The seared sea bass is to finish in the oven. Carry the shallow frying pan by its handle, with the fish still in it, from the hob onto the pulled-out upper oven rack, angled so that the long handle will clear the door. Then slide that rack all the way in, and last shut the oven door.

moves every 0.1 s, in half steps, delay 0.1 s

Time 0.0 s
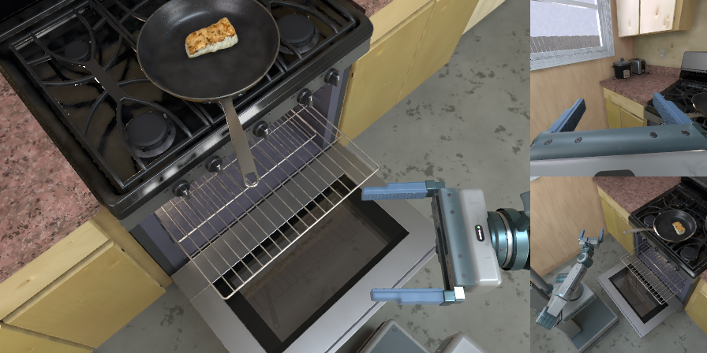C564 R524622287400507500500498600110e661632249

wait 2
R497498499
R493494499499500498500
R488490498498502496500
R484488498500502496500e481470482
R479486496500502496500e476464480
R474484496500504494500e468458476
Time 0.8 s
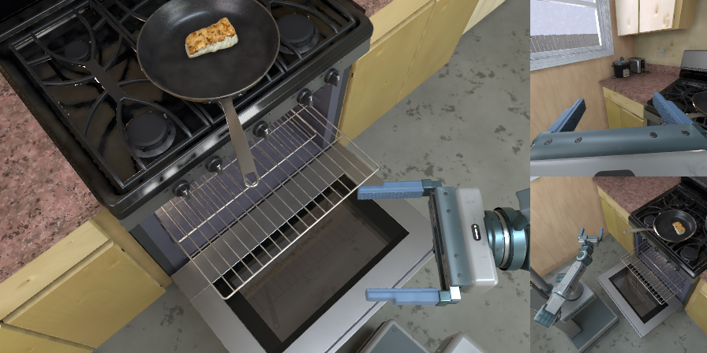C564 R522620286400509501501499600110e659628247

R470482495499504492500e462454472
R465482495499504492500e456448467
R462482497498504490500e448444463
R458484498495504489500e439442458
R455486501495506487500e429442454
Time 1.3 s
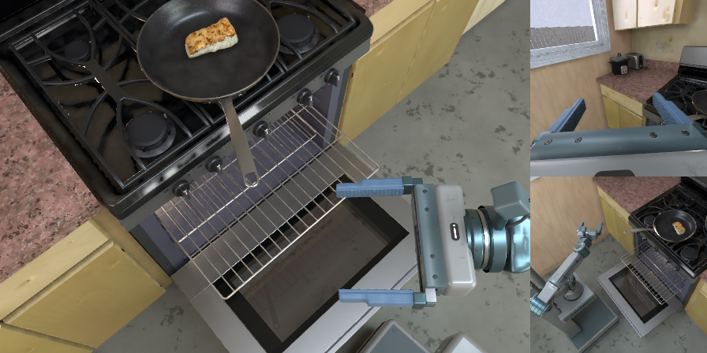C564 R514616285401516504504499600110e648615240

R453490507495504487500e418440454
R448494511494504485500e409442458
R445502519489504485500e398446465
R441510525488504486500e391450474
R438516533486502486500e384454488
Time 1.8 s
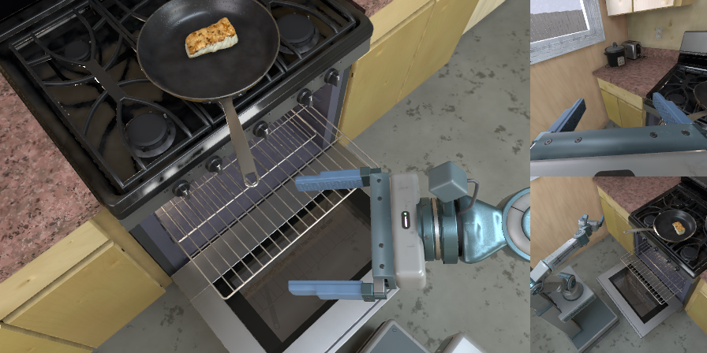C564 R502614287404529507508505600110e626601229

R437522542481502486500e382462502
R438530550478502488500e380470518
R440536558476500490500e384478533
R445542564474500494500e388486549
R450546573472500496500e396494563
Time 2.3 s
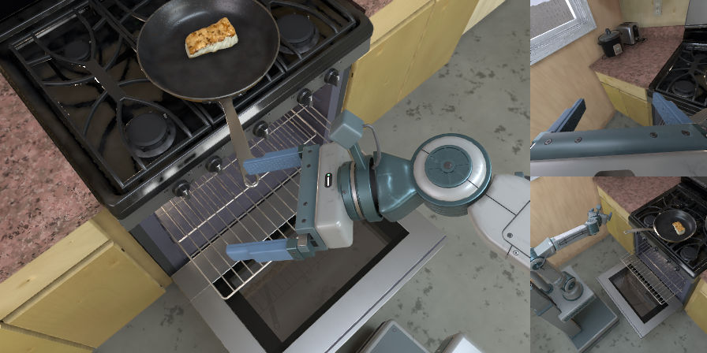C564 R486620298409541502511521597110e596591230

R459548578470500500500
R468550585468500502500
R476550588467502505500e432518591
R486548590469502509500e450524597
R499542591469502513500e466528599
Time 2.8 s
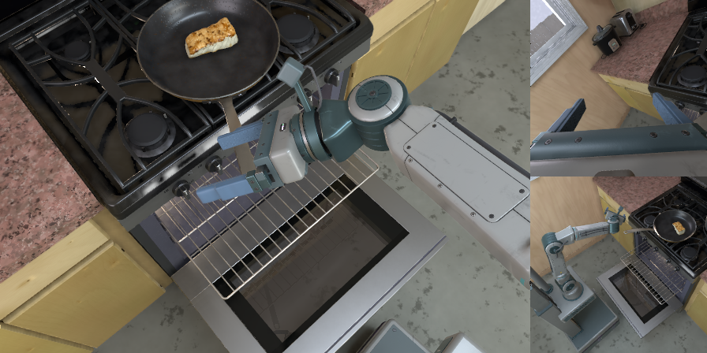C564 R475633318409540490511546588110e573592250

R507540588471502514500e473532596
R514536585472504516500e484536591
R521532582475504517500e495538587
R527528580477504518500e504538581
R530526572480504519500e507538573
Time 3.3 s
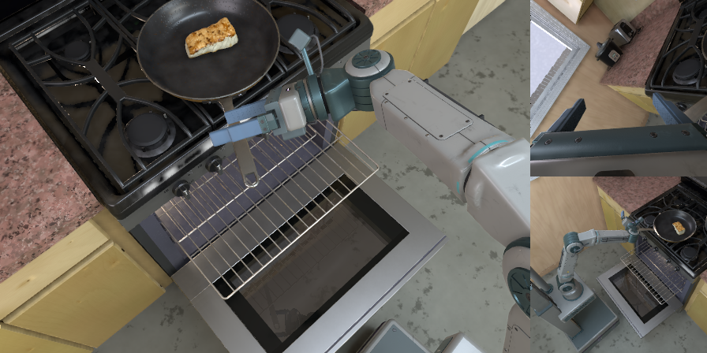C564 R477643341405525484505568573110e567601274

R531522563484504518500e511536563
R532516556485504515500e514532553
R531512548488504514500e515528546
R527512539490502513500e513522536
R521508528493502509500e511518526
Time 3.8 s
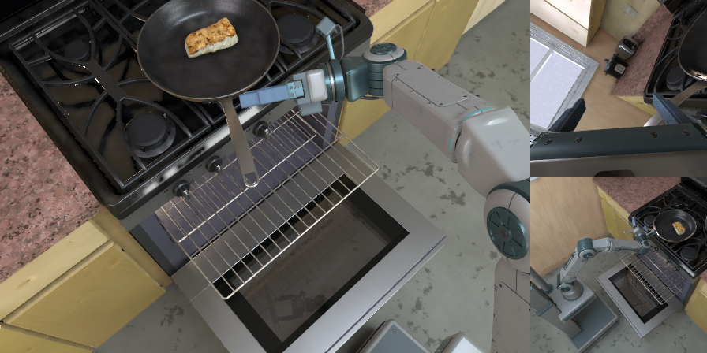C564 R485648357402508484497579561110e570610290

R512504519496502506500
R506502508
R501500502
hold
hold
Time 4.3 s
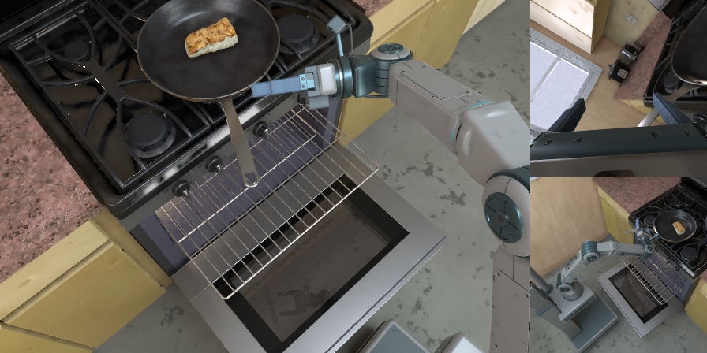C564 R488649362401503485493581559110e571612294

R500502500
R499514498e502514499
R500530500e502530499
R500546500e501544502
R500554500e500548504
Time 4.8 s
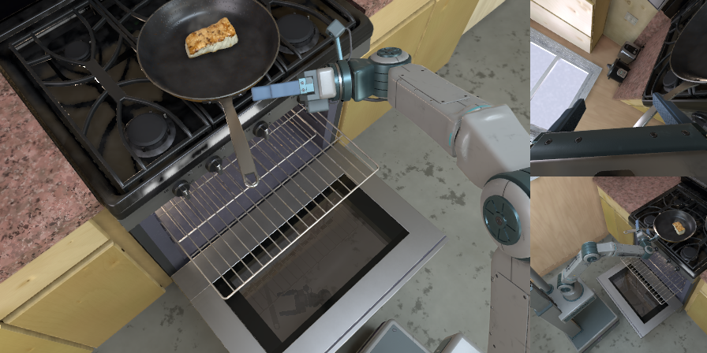C564 R488652362401503485493581559110e571615294

R500554500e499548503
R500548500e498546501
R500544500e500544500
R499544498e500544500
R500542500e500544500
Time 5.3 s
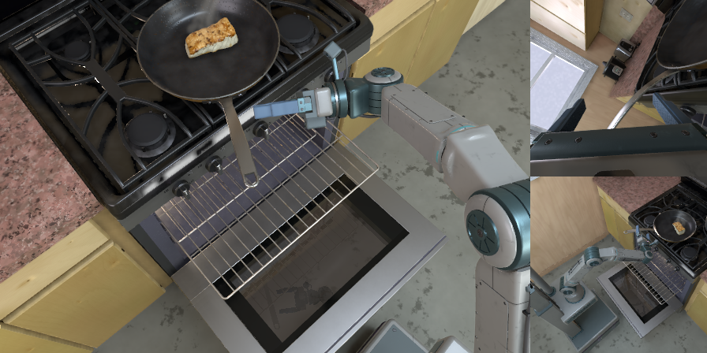C564 R488665362401503485493580559110e571627294

R500536500e501542497
R500524500e500534496
hold
hold
hold
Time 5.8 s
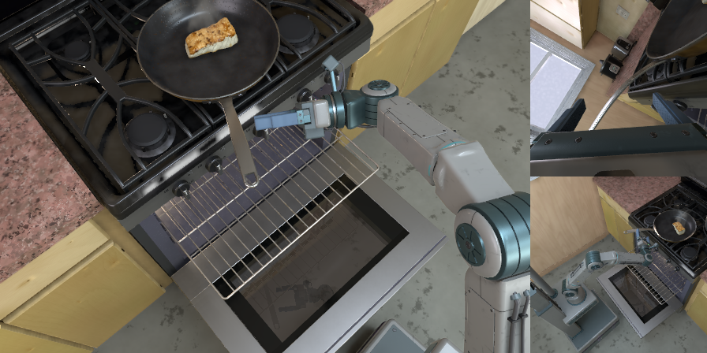C564 R488673362401503485493581559110e571636294

hold
hold
R477502497500500500486
R451504492500500500471
R431506490
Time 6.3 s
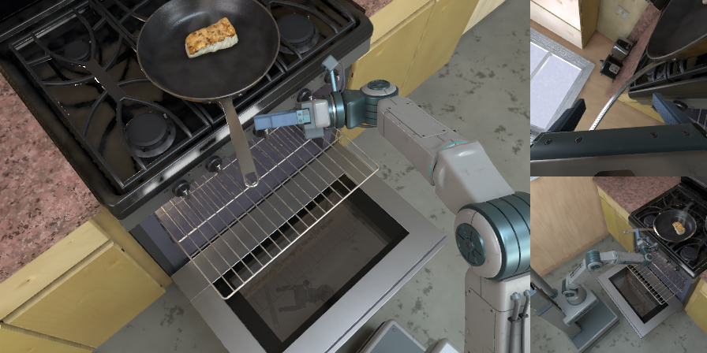C564 R487673362401503485493581559104e571636294

R432504492498500501487
R436506492
R442504492500500500460
R465500493500500500460
R486496497500500500479
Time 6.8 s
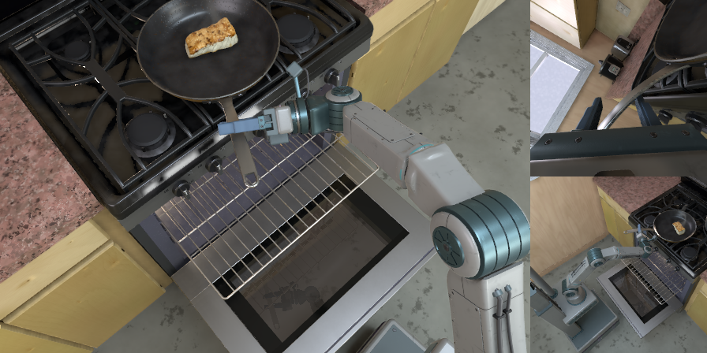C564 R470674359401503485493581558038e564639295

hold
hold
hold
hold
hold
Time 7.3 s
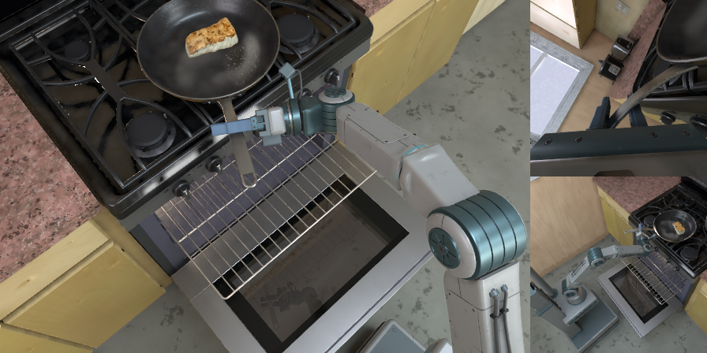C564 R468674359401503484493582556026e563639295

hold
hold
R503496501
R503494501
hold
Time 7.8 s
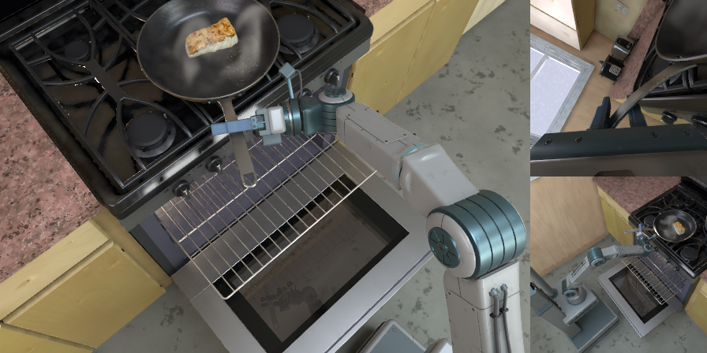C564 R468674359401502484493583555026e563639295

hold
hold
hold
hold
R502474499
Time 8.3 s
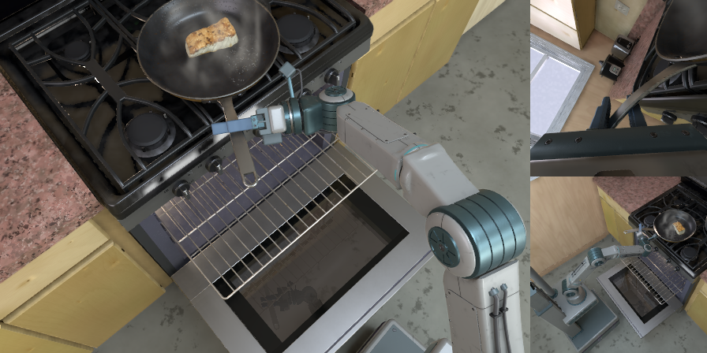C564 R469674359401502484493583555026e563639295

R504456498509502501500
R512444493512504502500
R523444488517506504500
R536446483519508505500
R540458481519508505500
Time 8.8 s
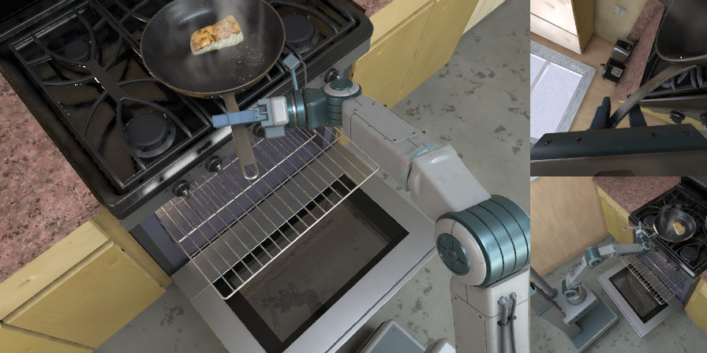C564 R471666358401503487496586551026e565635291

R527474487519504503500
R510488494
hold
hold
R501492497523502503500
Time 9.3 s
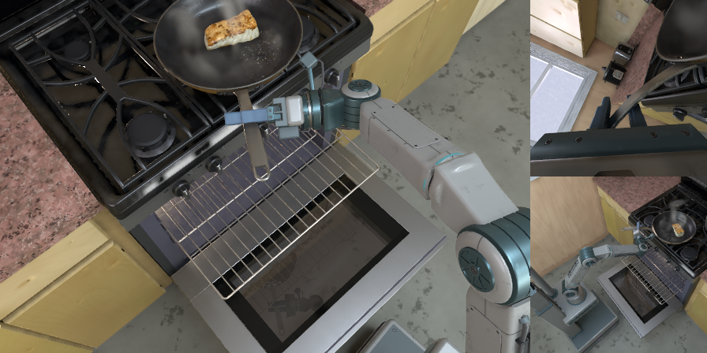C564 R476661356401503490498585552026e569631285

R502492499528502504500
R501490497528500504500
R501492497523498503500
R501494497521500504500
hold
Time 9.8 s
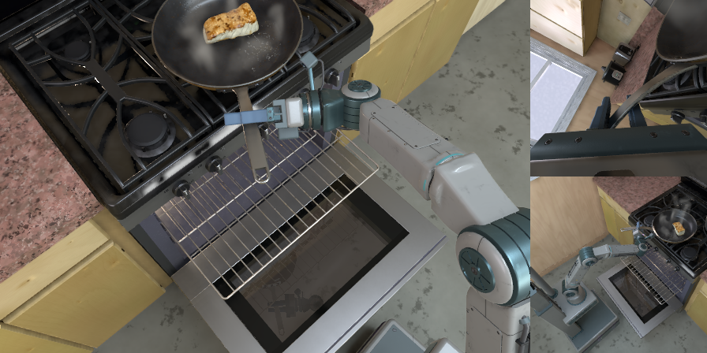C564 R476661356400503491497582557026e569630285

R502492499520500502500
hold
R502492499520500502500
hold
hold
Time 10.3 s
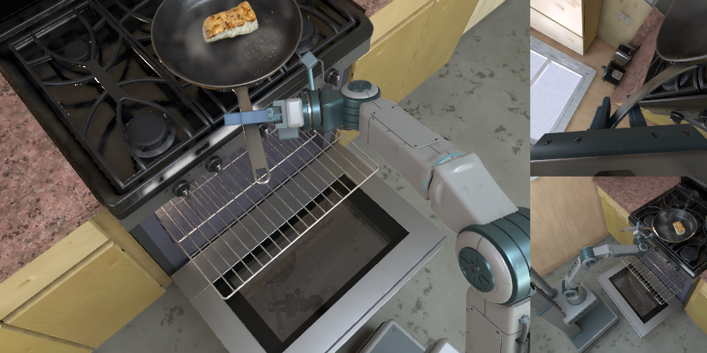C564 R476661356400503491497581558026e569630285

hold
hold
hold
hold
hold
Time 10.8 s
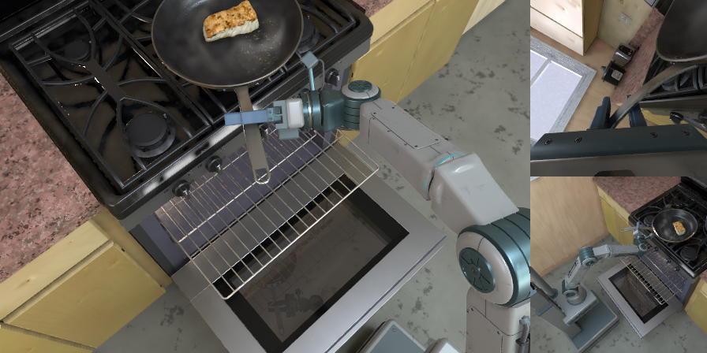C564 R476661356400503491497581558026e569630285

hold
hold
hold
hold
hold
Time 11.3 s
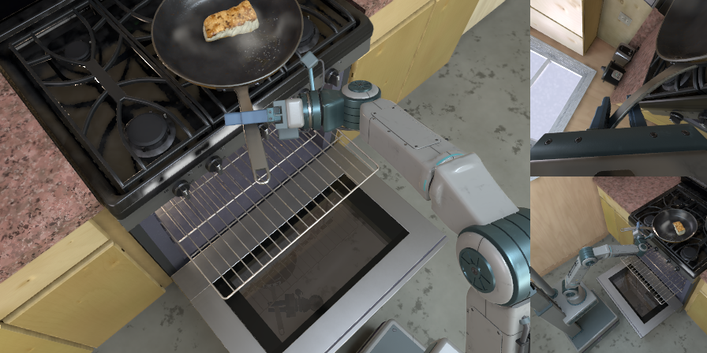C564 R476661356400503491497581558026e569630285

hold
hold
hold
hold
hold
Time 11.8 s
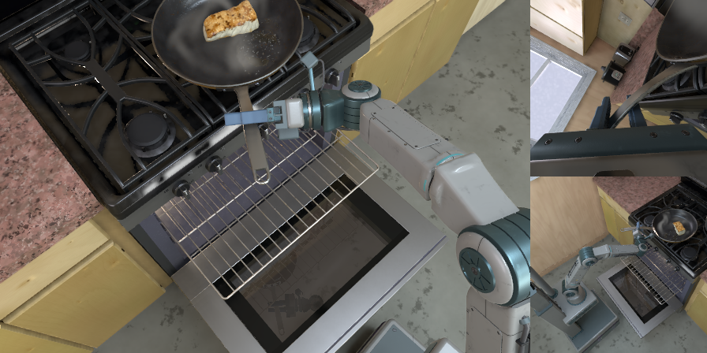C564 R476661356400503491497581558026e569630285

hold
hold
hold
hold
R525494487519506503500
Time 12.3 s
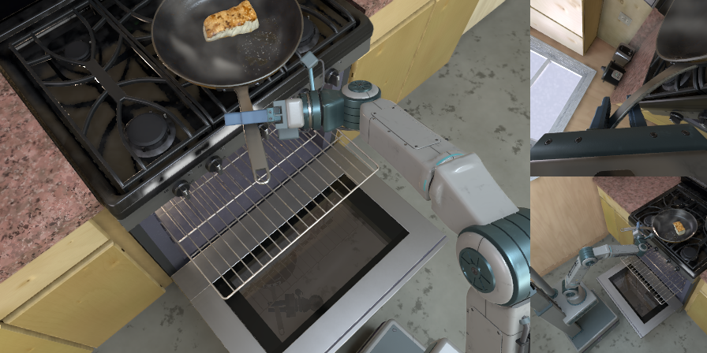C564 R476661356400503491497581558026e569630285

R553494478519512505500
R586494466519518503500
R599494461519520503500
R604498459518520501500
R607498461518520501500
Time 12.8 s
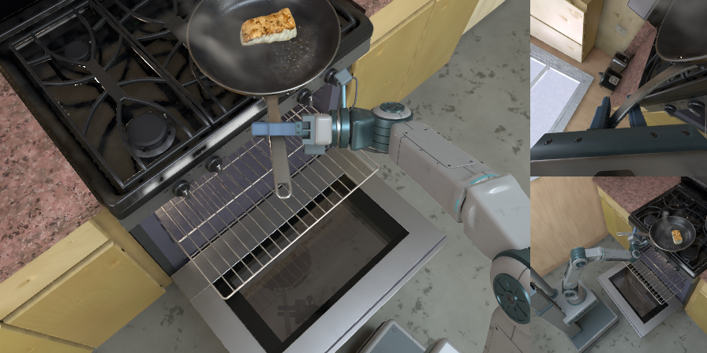C564 R491662350400502504504581559026e575623273

R608498463518520501500
R609496465518520501500
R607496466518520501500
R609498470517520499500
R609504471517520499500
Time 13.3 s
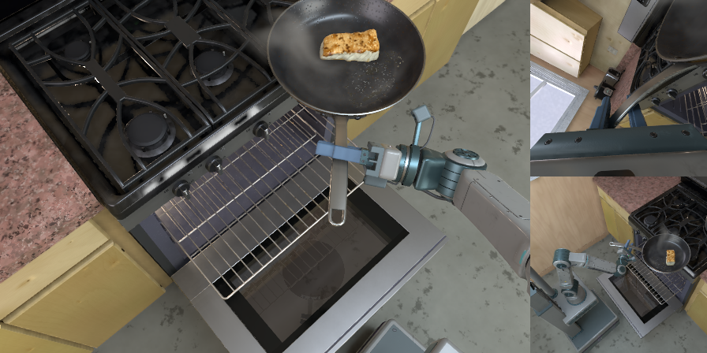C564 R518663342403500526515581556026e583616252

R608514472518518497500
R591540473518512497500
R569568473
R544592475513496495500
R527604478513492495500
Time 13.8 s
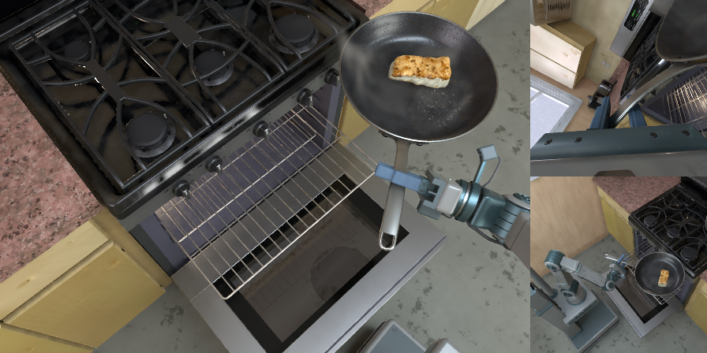C564 R542671335408497540522581555026e586615246

R515610479515490494500
R511610480515490494500
R509608481514488492500
R509608481514490492500
R509608481515490494500
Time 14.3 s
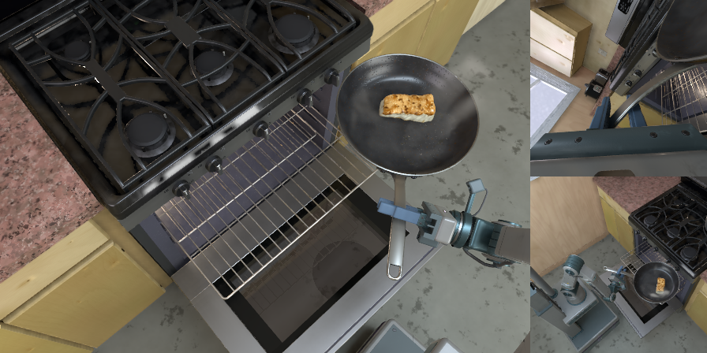C564 R547700330405498531517581556026e590623273

R507606482516492496500
R500606485516492496500
R488604492515494494500
R466598501
R444588511517500495500
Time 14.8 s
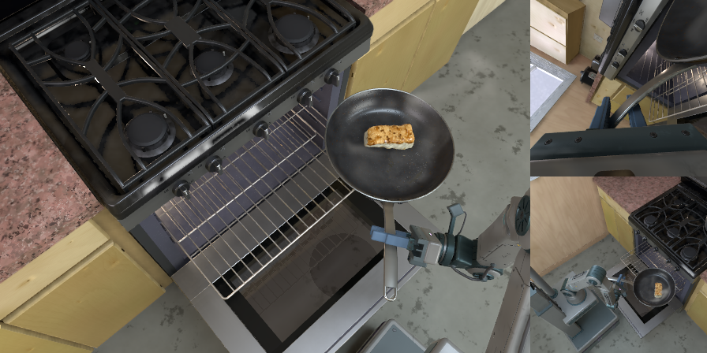C564 R548729326403498524513581557026e594643302

R425574518518504497500
R414560523518506497500
R406546529516508496500
R401534533517510495500
R400528535517510495500
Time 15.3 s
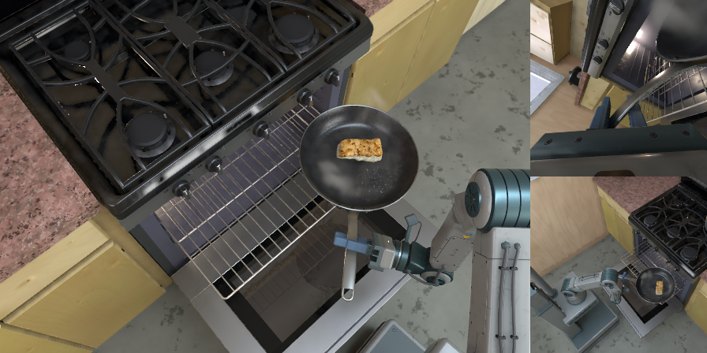C564 R529748331404499529516582556026e586661316

R399526538520512496500
R399526538518510497500e431522507
R399526538517510495500e428522504
R399524538517510495500e432522503
R399524543520512496500e434526504
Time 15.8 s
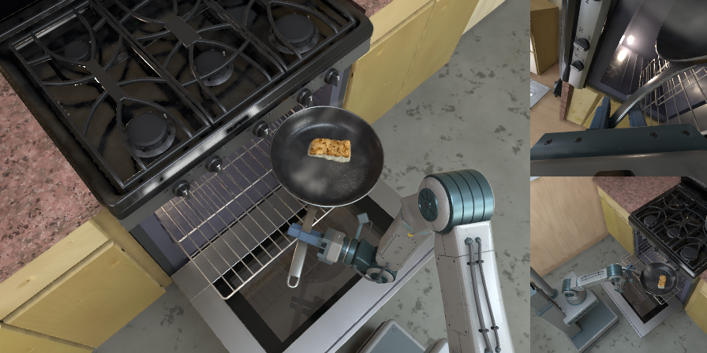C564 R503758341408499540522582552026e571671320

R400526542520512496500e433528500
R402526541519512494500e436526497
R411530537519510494500e439530495
R425534534519510494500e446534495
R450538521e462532497
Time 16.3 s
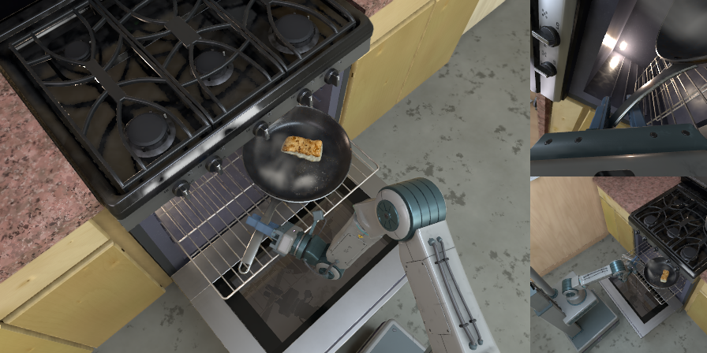C564 R478767351413498549527582550026e556684322

R477538512e475526497
R493534505518502492500e484518498
R499526503e488510498
R500512500e492496497
Re494486496
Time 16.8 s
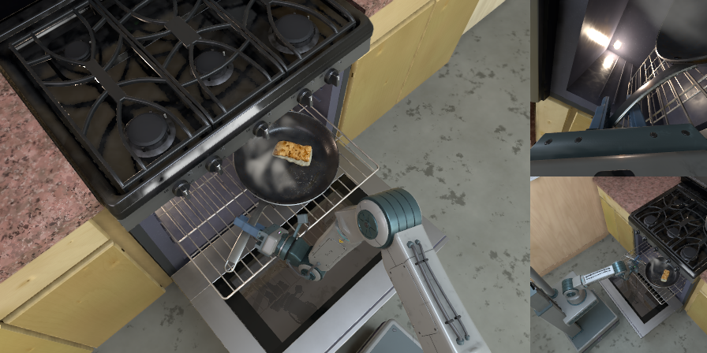C564 R471777354415498552528582550026e550695322

R500496500516500491500
R500494500515500489500
R500494500514500488500
hold
hold
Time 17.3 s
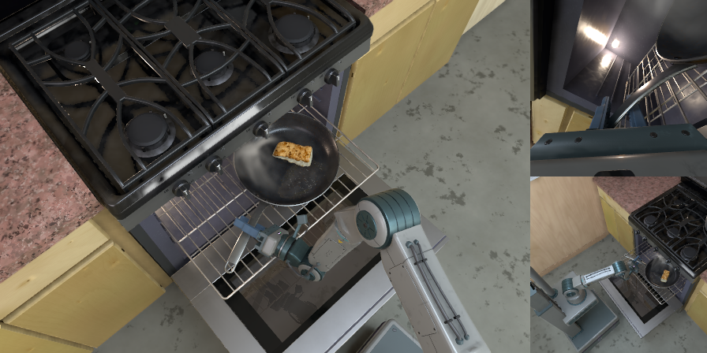C564 R471778354415500552530582549026e550695322

hold
R501494502517500489500
hold
R502494499
R501498497
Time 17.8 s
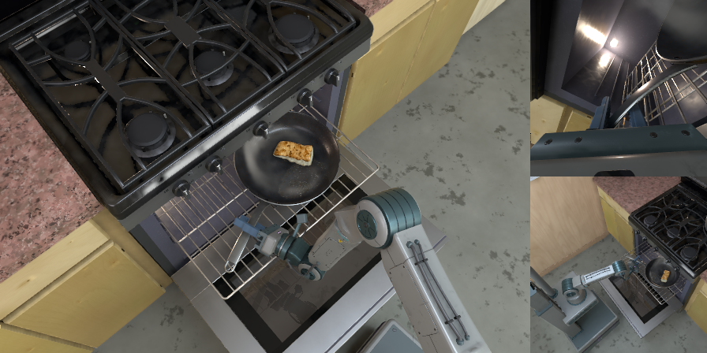C564 R471778355415501552532581549026e550694322

R500502500500500500529
R500500500
hold
hold
R510504494503500497517
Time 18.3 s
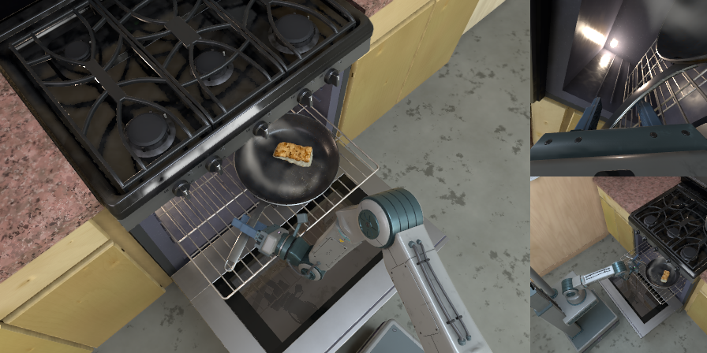C564 R471778354415501552530582548055e551695322

R531502481
R554500469e517488504
R576500459499500498500
R586506462499498492487
R593514478496498480500
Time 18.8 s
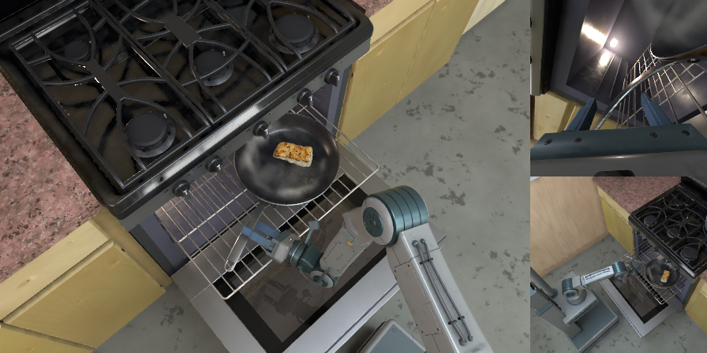C564 R481779349415502552532581549072e554692323

R592522496493498473487
R587526507492498466500
R583528511492498464487
R582528514492498464500e512452488
R582528515492498464487
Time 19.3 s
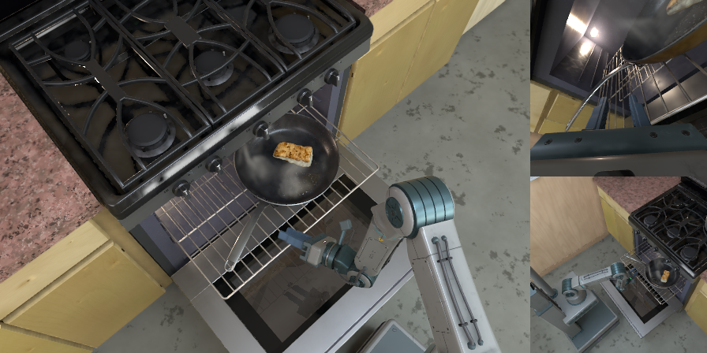C564 R504784347417525550550573546033e562682323

R582528514492496464500
R582526514492498464489
R581528512490498465500
R572524511491498467492
R561520511493498473500
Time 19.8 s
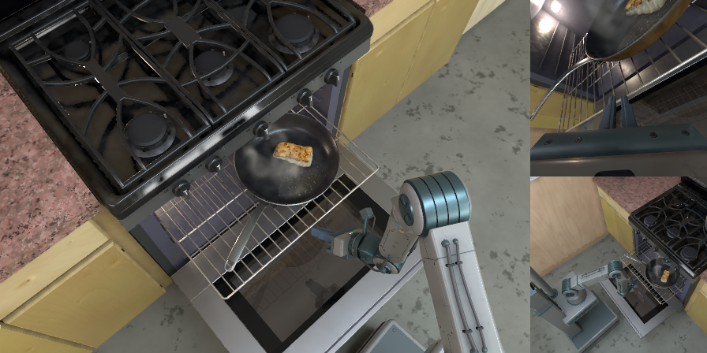C564 R525792351428553545570558542008e565672320

R542512506497500482500
R520508502498500490500
hold
hold
hold
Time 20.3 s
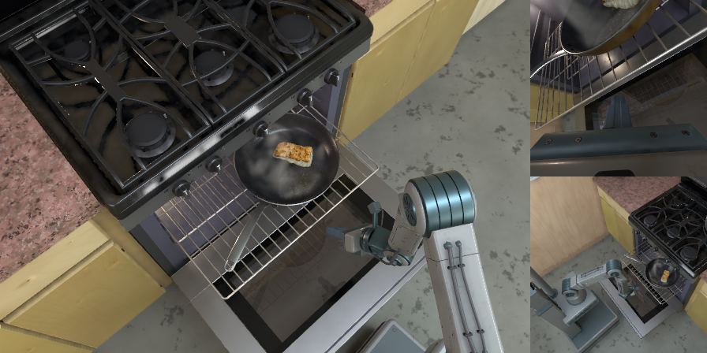C564 R534795352436565542577549541000e565669319

hold
hold
R497502499
hold
hold
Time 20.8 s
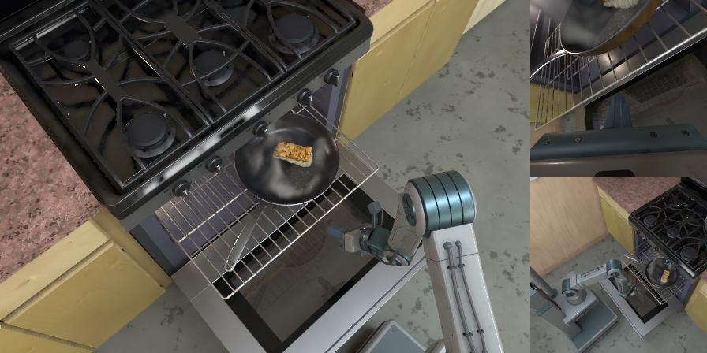C564 R534795352436565542577549541000e565670319

hold
hold
R494522507
R487544516
R478550525
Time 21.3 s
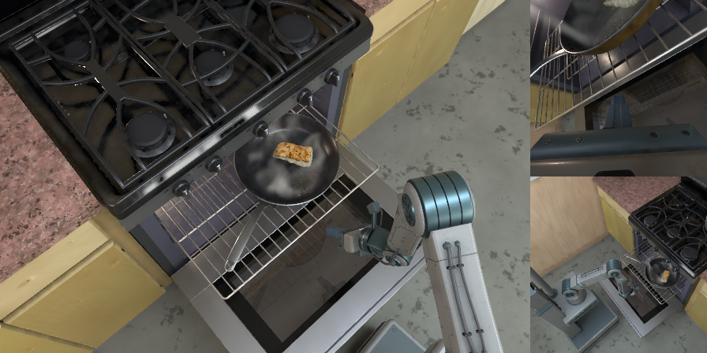C564 R533796353436564542577549541000e565671319

R472536531
R470518537
R467506540
R462500544
R454500552
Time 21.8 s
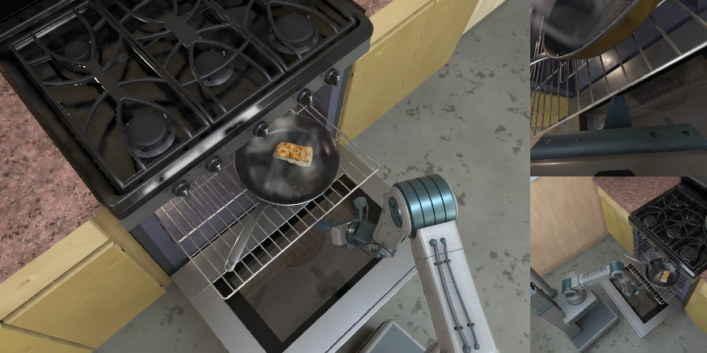C564 R526804361436565542577549541000e562679322

R445498564
R437498572500498500500
R433498578
R433496578501498502500e479532502
R432496576503498501500e482536503
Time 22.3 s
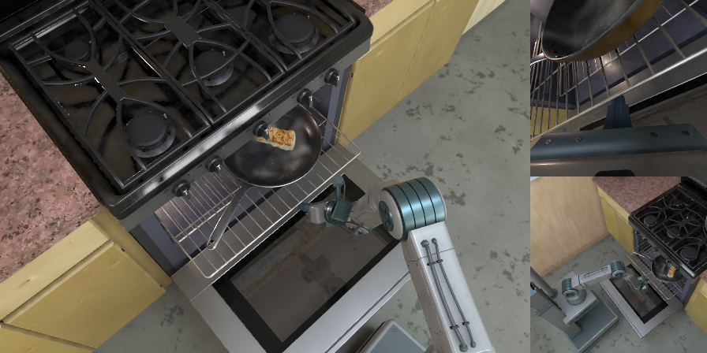C564 R512805377436565541577549542000e558684322

R434496575e484540504
R434496575e487546505
R434496575501498502500e484556504
R437496572
R443496565
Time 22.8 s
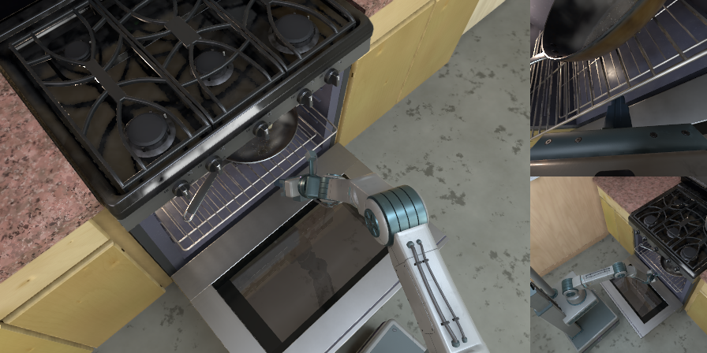C564 R495805396436565541576549543000e554696324

R456494551
R469496535
R479496526
R481496523
R483496522
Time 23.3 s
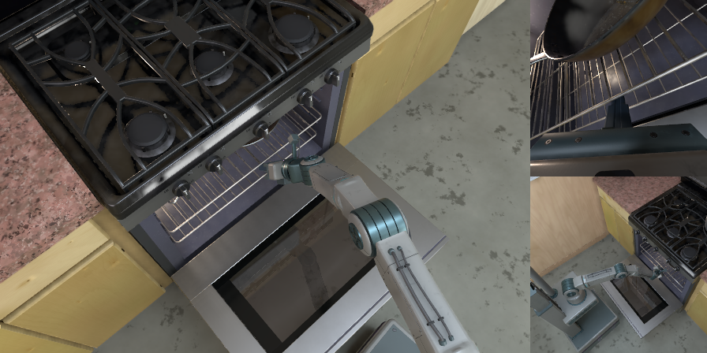C564 R485805408435565540576549543000e548709323

R484496520
R485494517
hold
hold
R490494513
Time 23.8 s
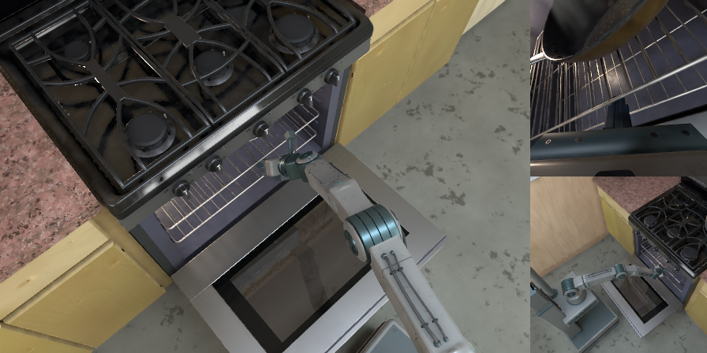C564 R483805410435565540576549543000e547714322

hold
hold
R513498495504498500500
R539504475506496500500
R570512449509492496500
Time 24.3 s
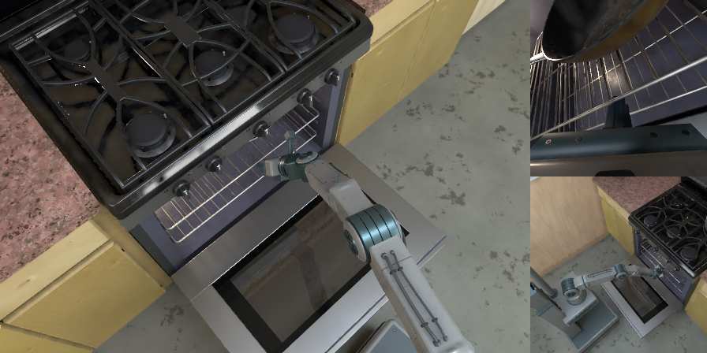C564 R483805410435564540575549544000e547714322

R584522432509490496500e557438517
R589526428509488496500
R593524426509490496500
R594526428509490496500
R592524429509488496500
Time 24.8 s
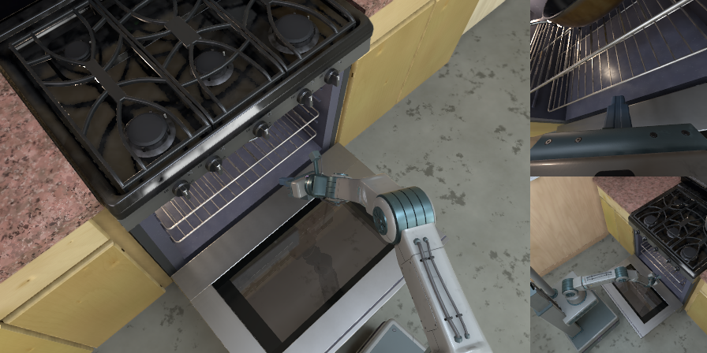C564 R503810396433562541573542554000e561700326

R589524428509488496500
R592524429509490496500
R592524429509490496500
R590524430509488496500e535502505
R588522431509488496500
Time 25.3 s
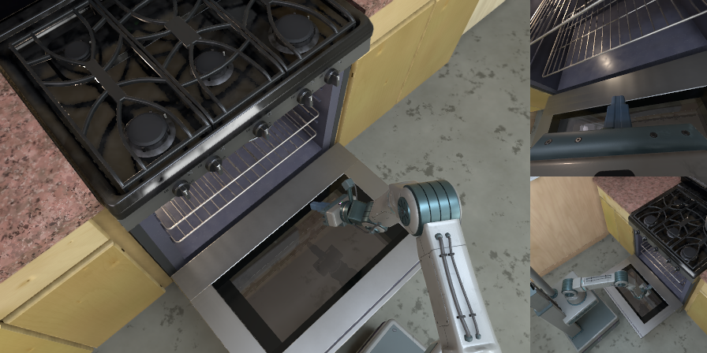C564 R527816378432561540569534564000e572696328

R590524430509488496500
R591524432509490496500
R590524430509490496500
R588522431509490496500
R591524432509488496500
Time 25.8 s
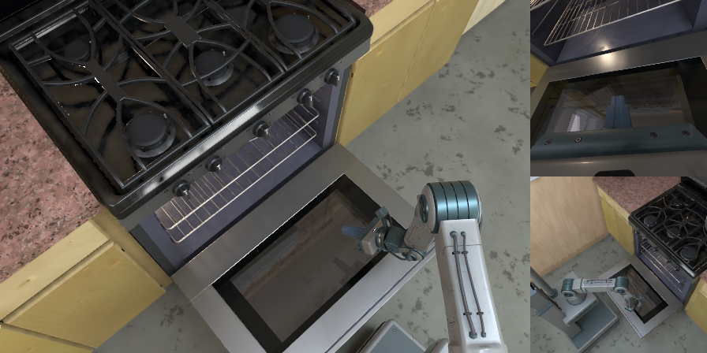C564 R550822360430560539563526573000e583699329

R588524431510488498500e550532501
R589522432510490498500e549538499
R588522431509490496500
R590524430511490495500
R591524432511488495500
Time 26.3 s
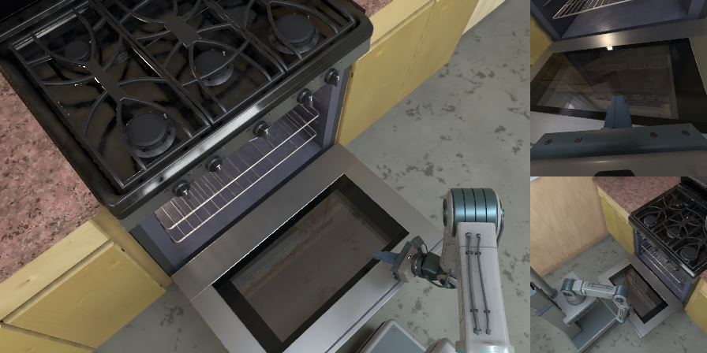C564 R573827342429559538557517580000e596708329

R591524432509488496500
R589526432509490496500
R583532435510490498500e561552479
R569552447508492499500e545572477
R549572462506494498500e535582475
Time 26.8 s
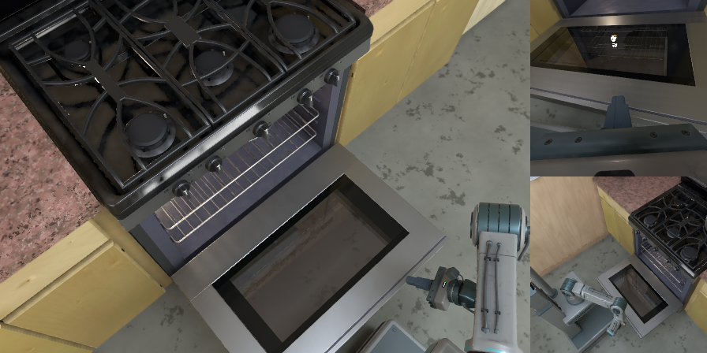C564 R596834325427558537549507587000e613719325

R526588480e525586472
R507592495e513584473
R491586510
R483574520
R476558530
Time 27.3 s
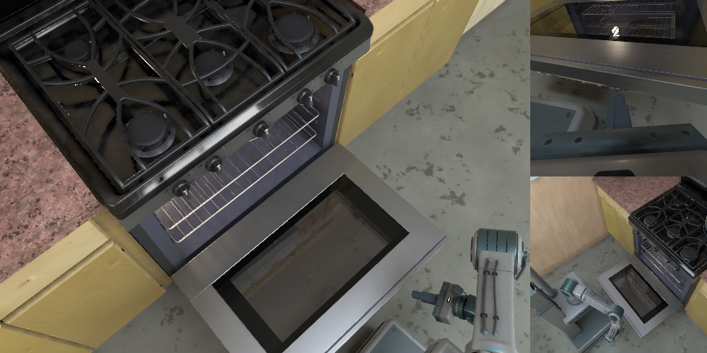C564 R602855320426557536547505588000e618740318

R471544534
R471534534
R474530531
R483518520
hold
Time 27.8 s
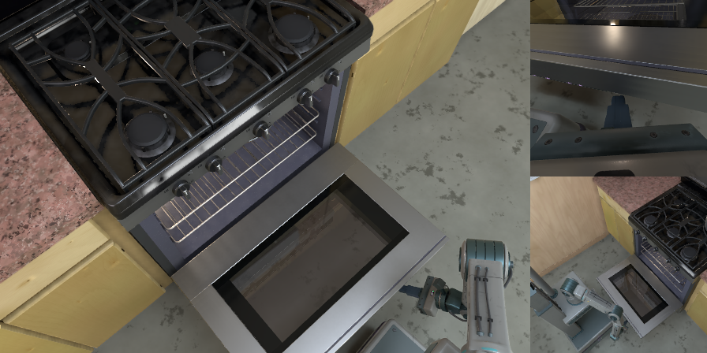C564 R595867328427557536547505588000e614749316

hold
hold
R500500500
hold
R500486500
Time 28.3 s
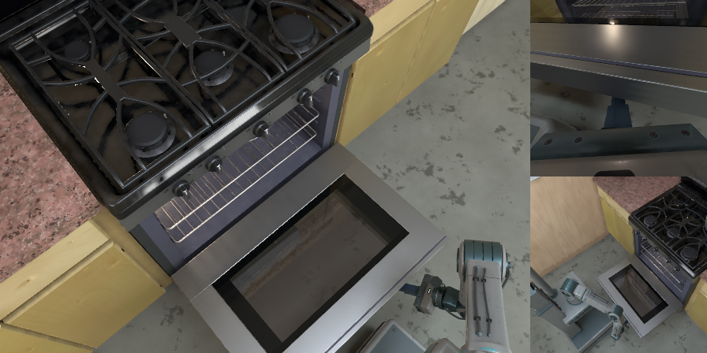C564 R594868329427557537547504588000e614750316

R500460500e494464518
R499430503502502499500e493436529
R496404506503504501500e497412534
R494384511503504503500e495396535
R490380513503504501500e489392531
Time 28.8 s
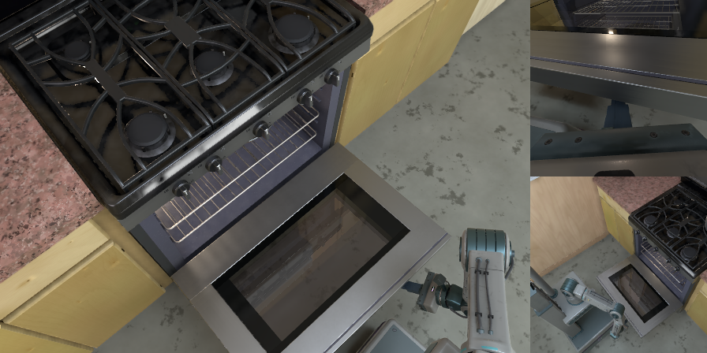C564 R595856329428558538549504587000e613739321

R487382516503506501500e489388524
R484382520503506501500e482392519
R481384523503504501500
R479386528503504501500
R475388532503504503500
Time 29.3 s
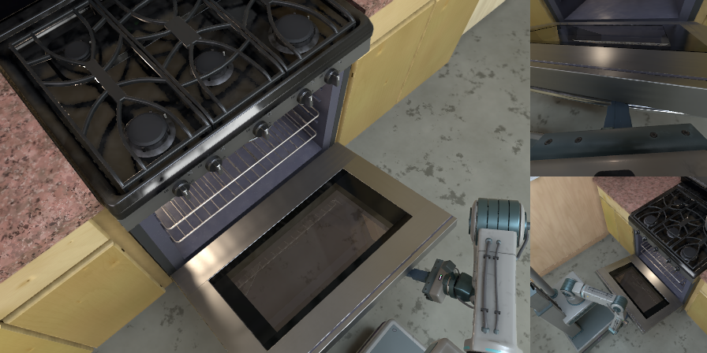C564 R592828333429558541553504585000e609711326

R472388536503506503500
R469390539503506503500
R466394543503506501500
R463398546503506501500e454400478
R460400549503506501500e452404473
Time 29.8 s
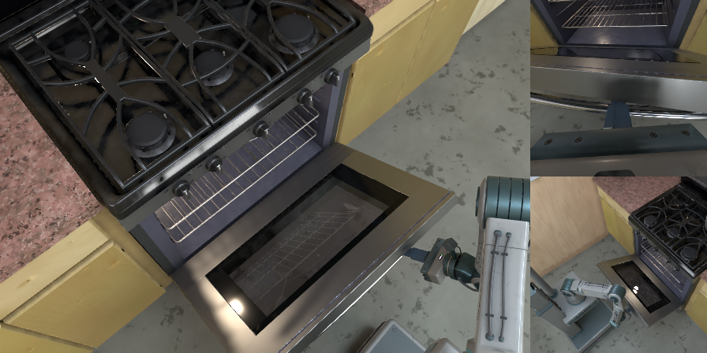C564 R584801341431557545557503582000e601684325

R457402553503504503500e454406467
R452404557503504503500
R449408560503506503500
R446412564503506503500
R446416568505506502500
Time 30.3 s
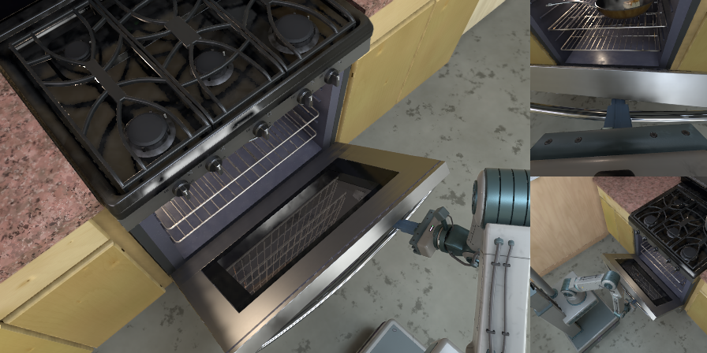C564 R573778354433556549560503580000e589661316

R443420572505506502500
R441424572503506501500
R438430576503506501500
R437434578503506503500
R436440579503506503500
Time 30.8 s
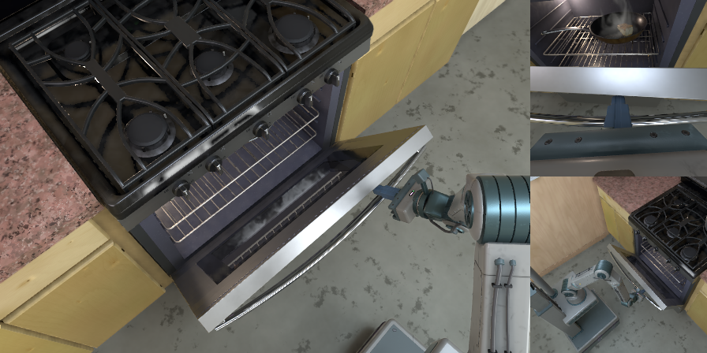C564 R559760370436556552564502577000e579647306

R436446579503506501500
R433452578503508501500
R435458577503506501500
R439466571503506501500
R445474564
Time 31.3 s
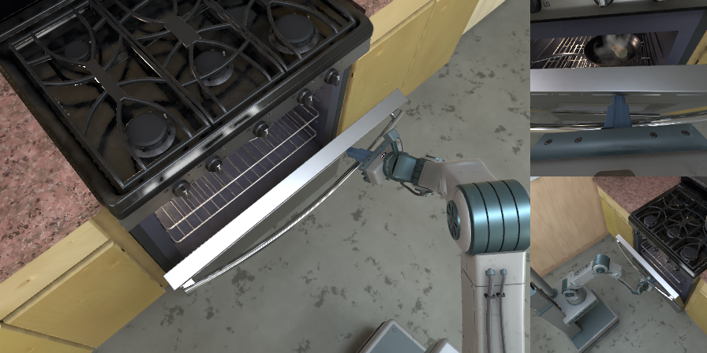C564 R542747390438554557568501573000e572645303

R452482555502504499500
R460486549502504499500
R465488541
R470492537501502502500
R470492532503502501500
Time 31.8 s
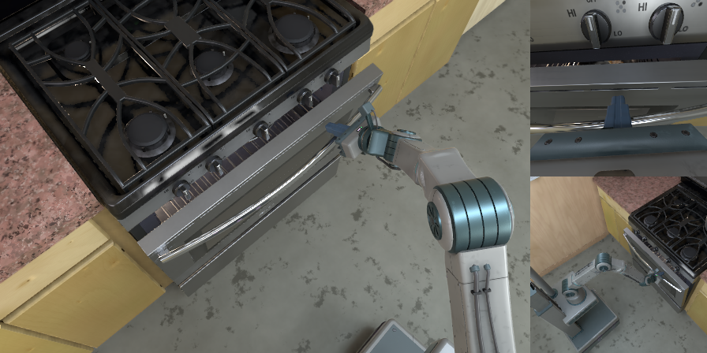C564 R530742404440554559570501571000e567649306

R475496528500504500500
R480500524
R481502523499502498500
R484500524
R483498520500502500500
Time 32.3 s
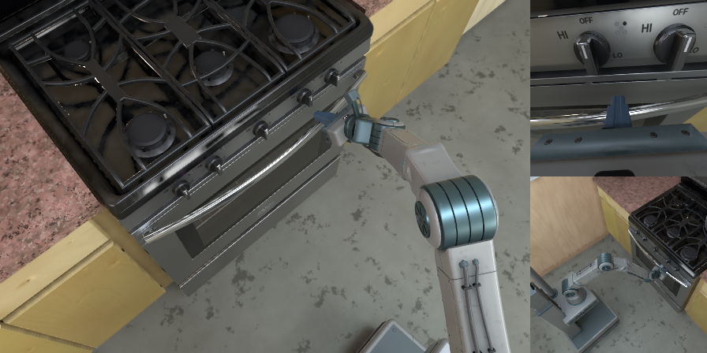C564 R523740412441553561572500570000e564653308

R491498510
hold
hold
R514488486e499484487
R527474471500500500540
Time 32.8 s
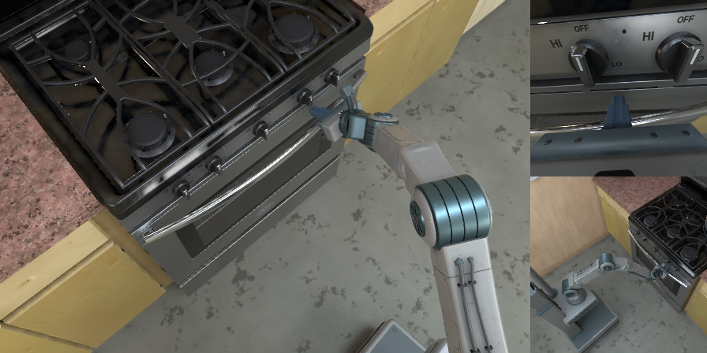C564 R521740414441553561572500569000e563655309

R542460456500500500540
R550456449500500500540
R555452444500500500540
R552452443500500500540
R545460453500500500534
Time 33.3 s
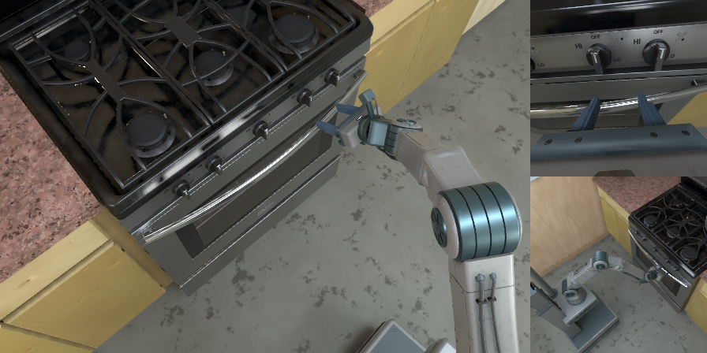C564 R531730404441553562573500569076e567643300

R533470465
R516484482
hold
R500500500
hold
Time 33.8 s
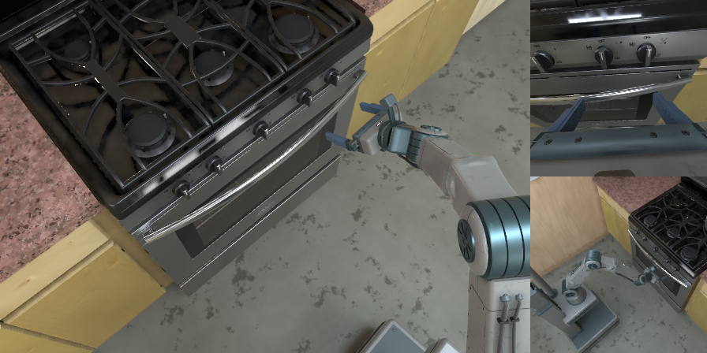C564 R539724396441553562573500569110e571636293

hold
hold
hold
hold
hold
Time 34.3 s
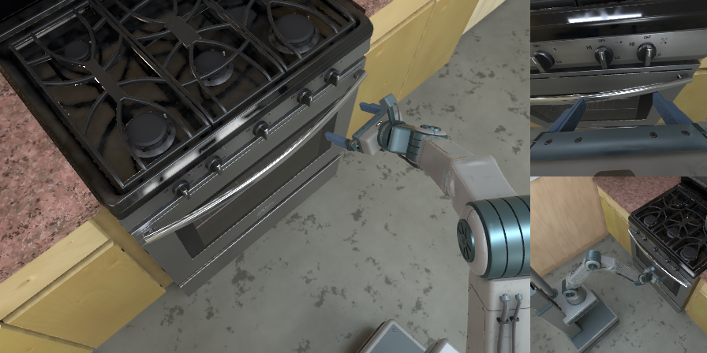C564 R538724396441553562573500569110e571636293

hold
hold
hold
hold
hold
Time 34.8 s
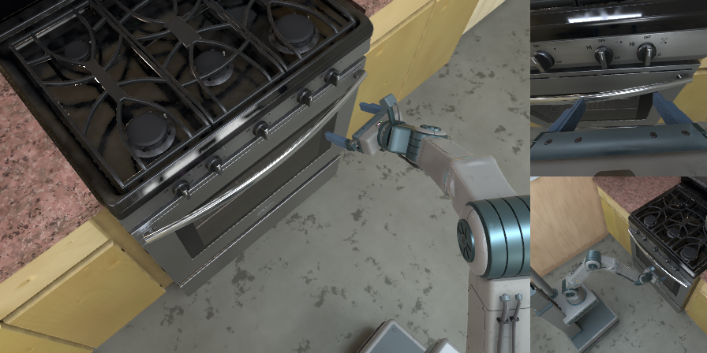C564 R538724396441553562573500569110e571636293

hold
hold
hold
hold
hold
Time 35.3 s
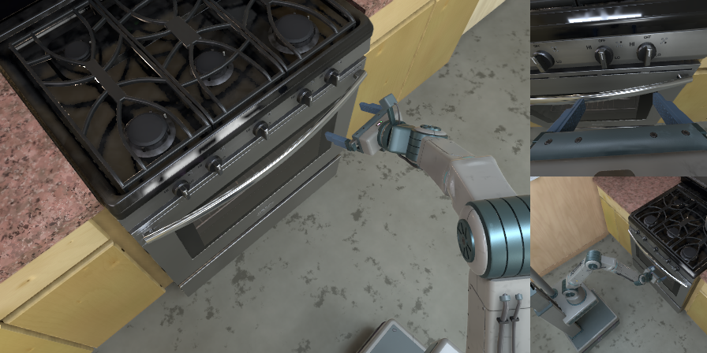C564 R538724396441553562573500569110e571636293

done
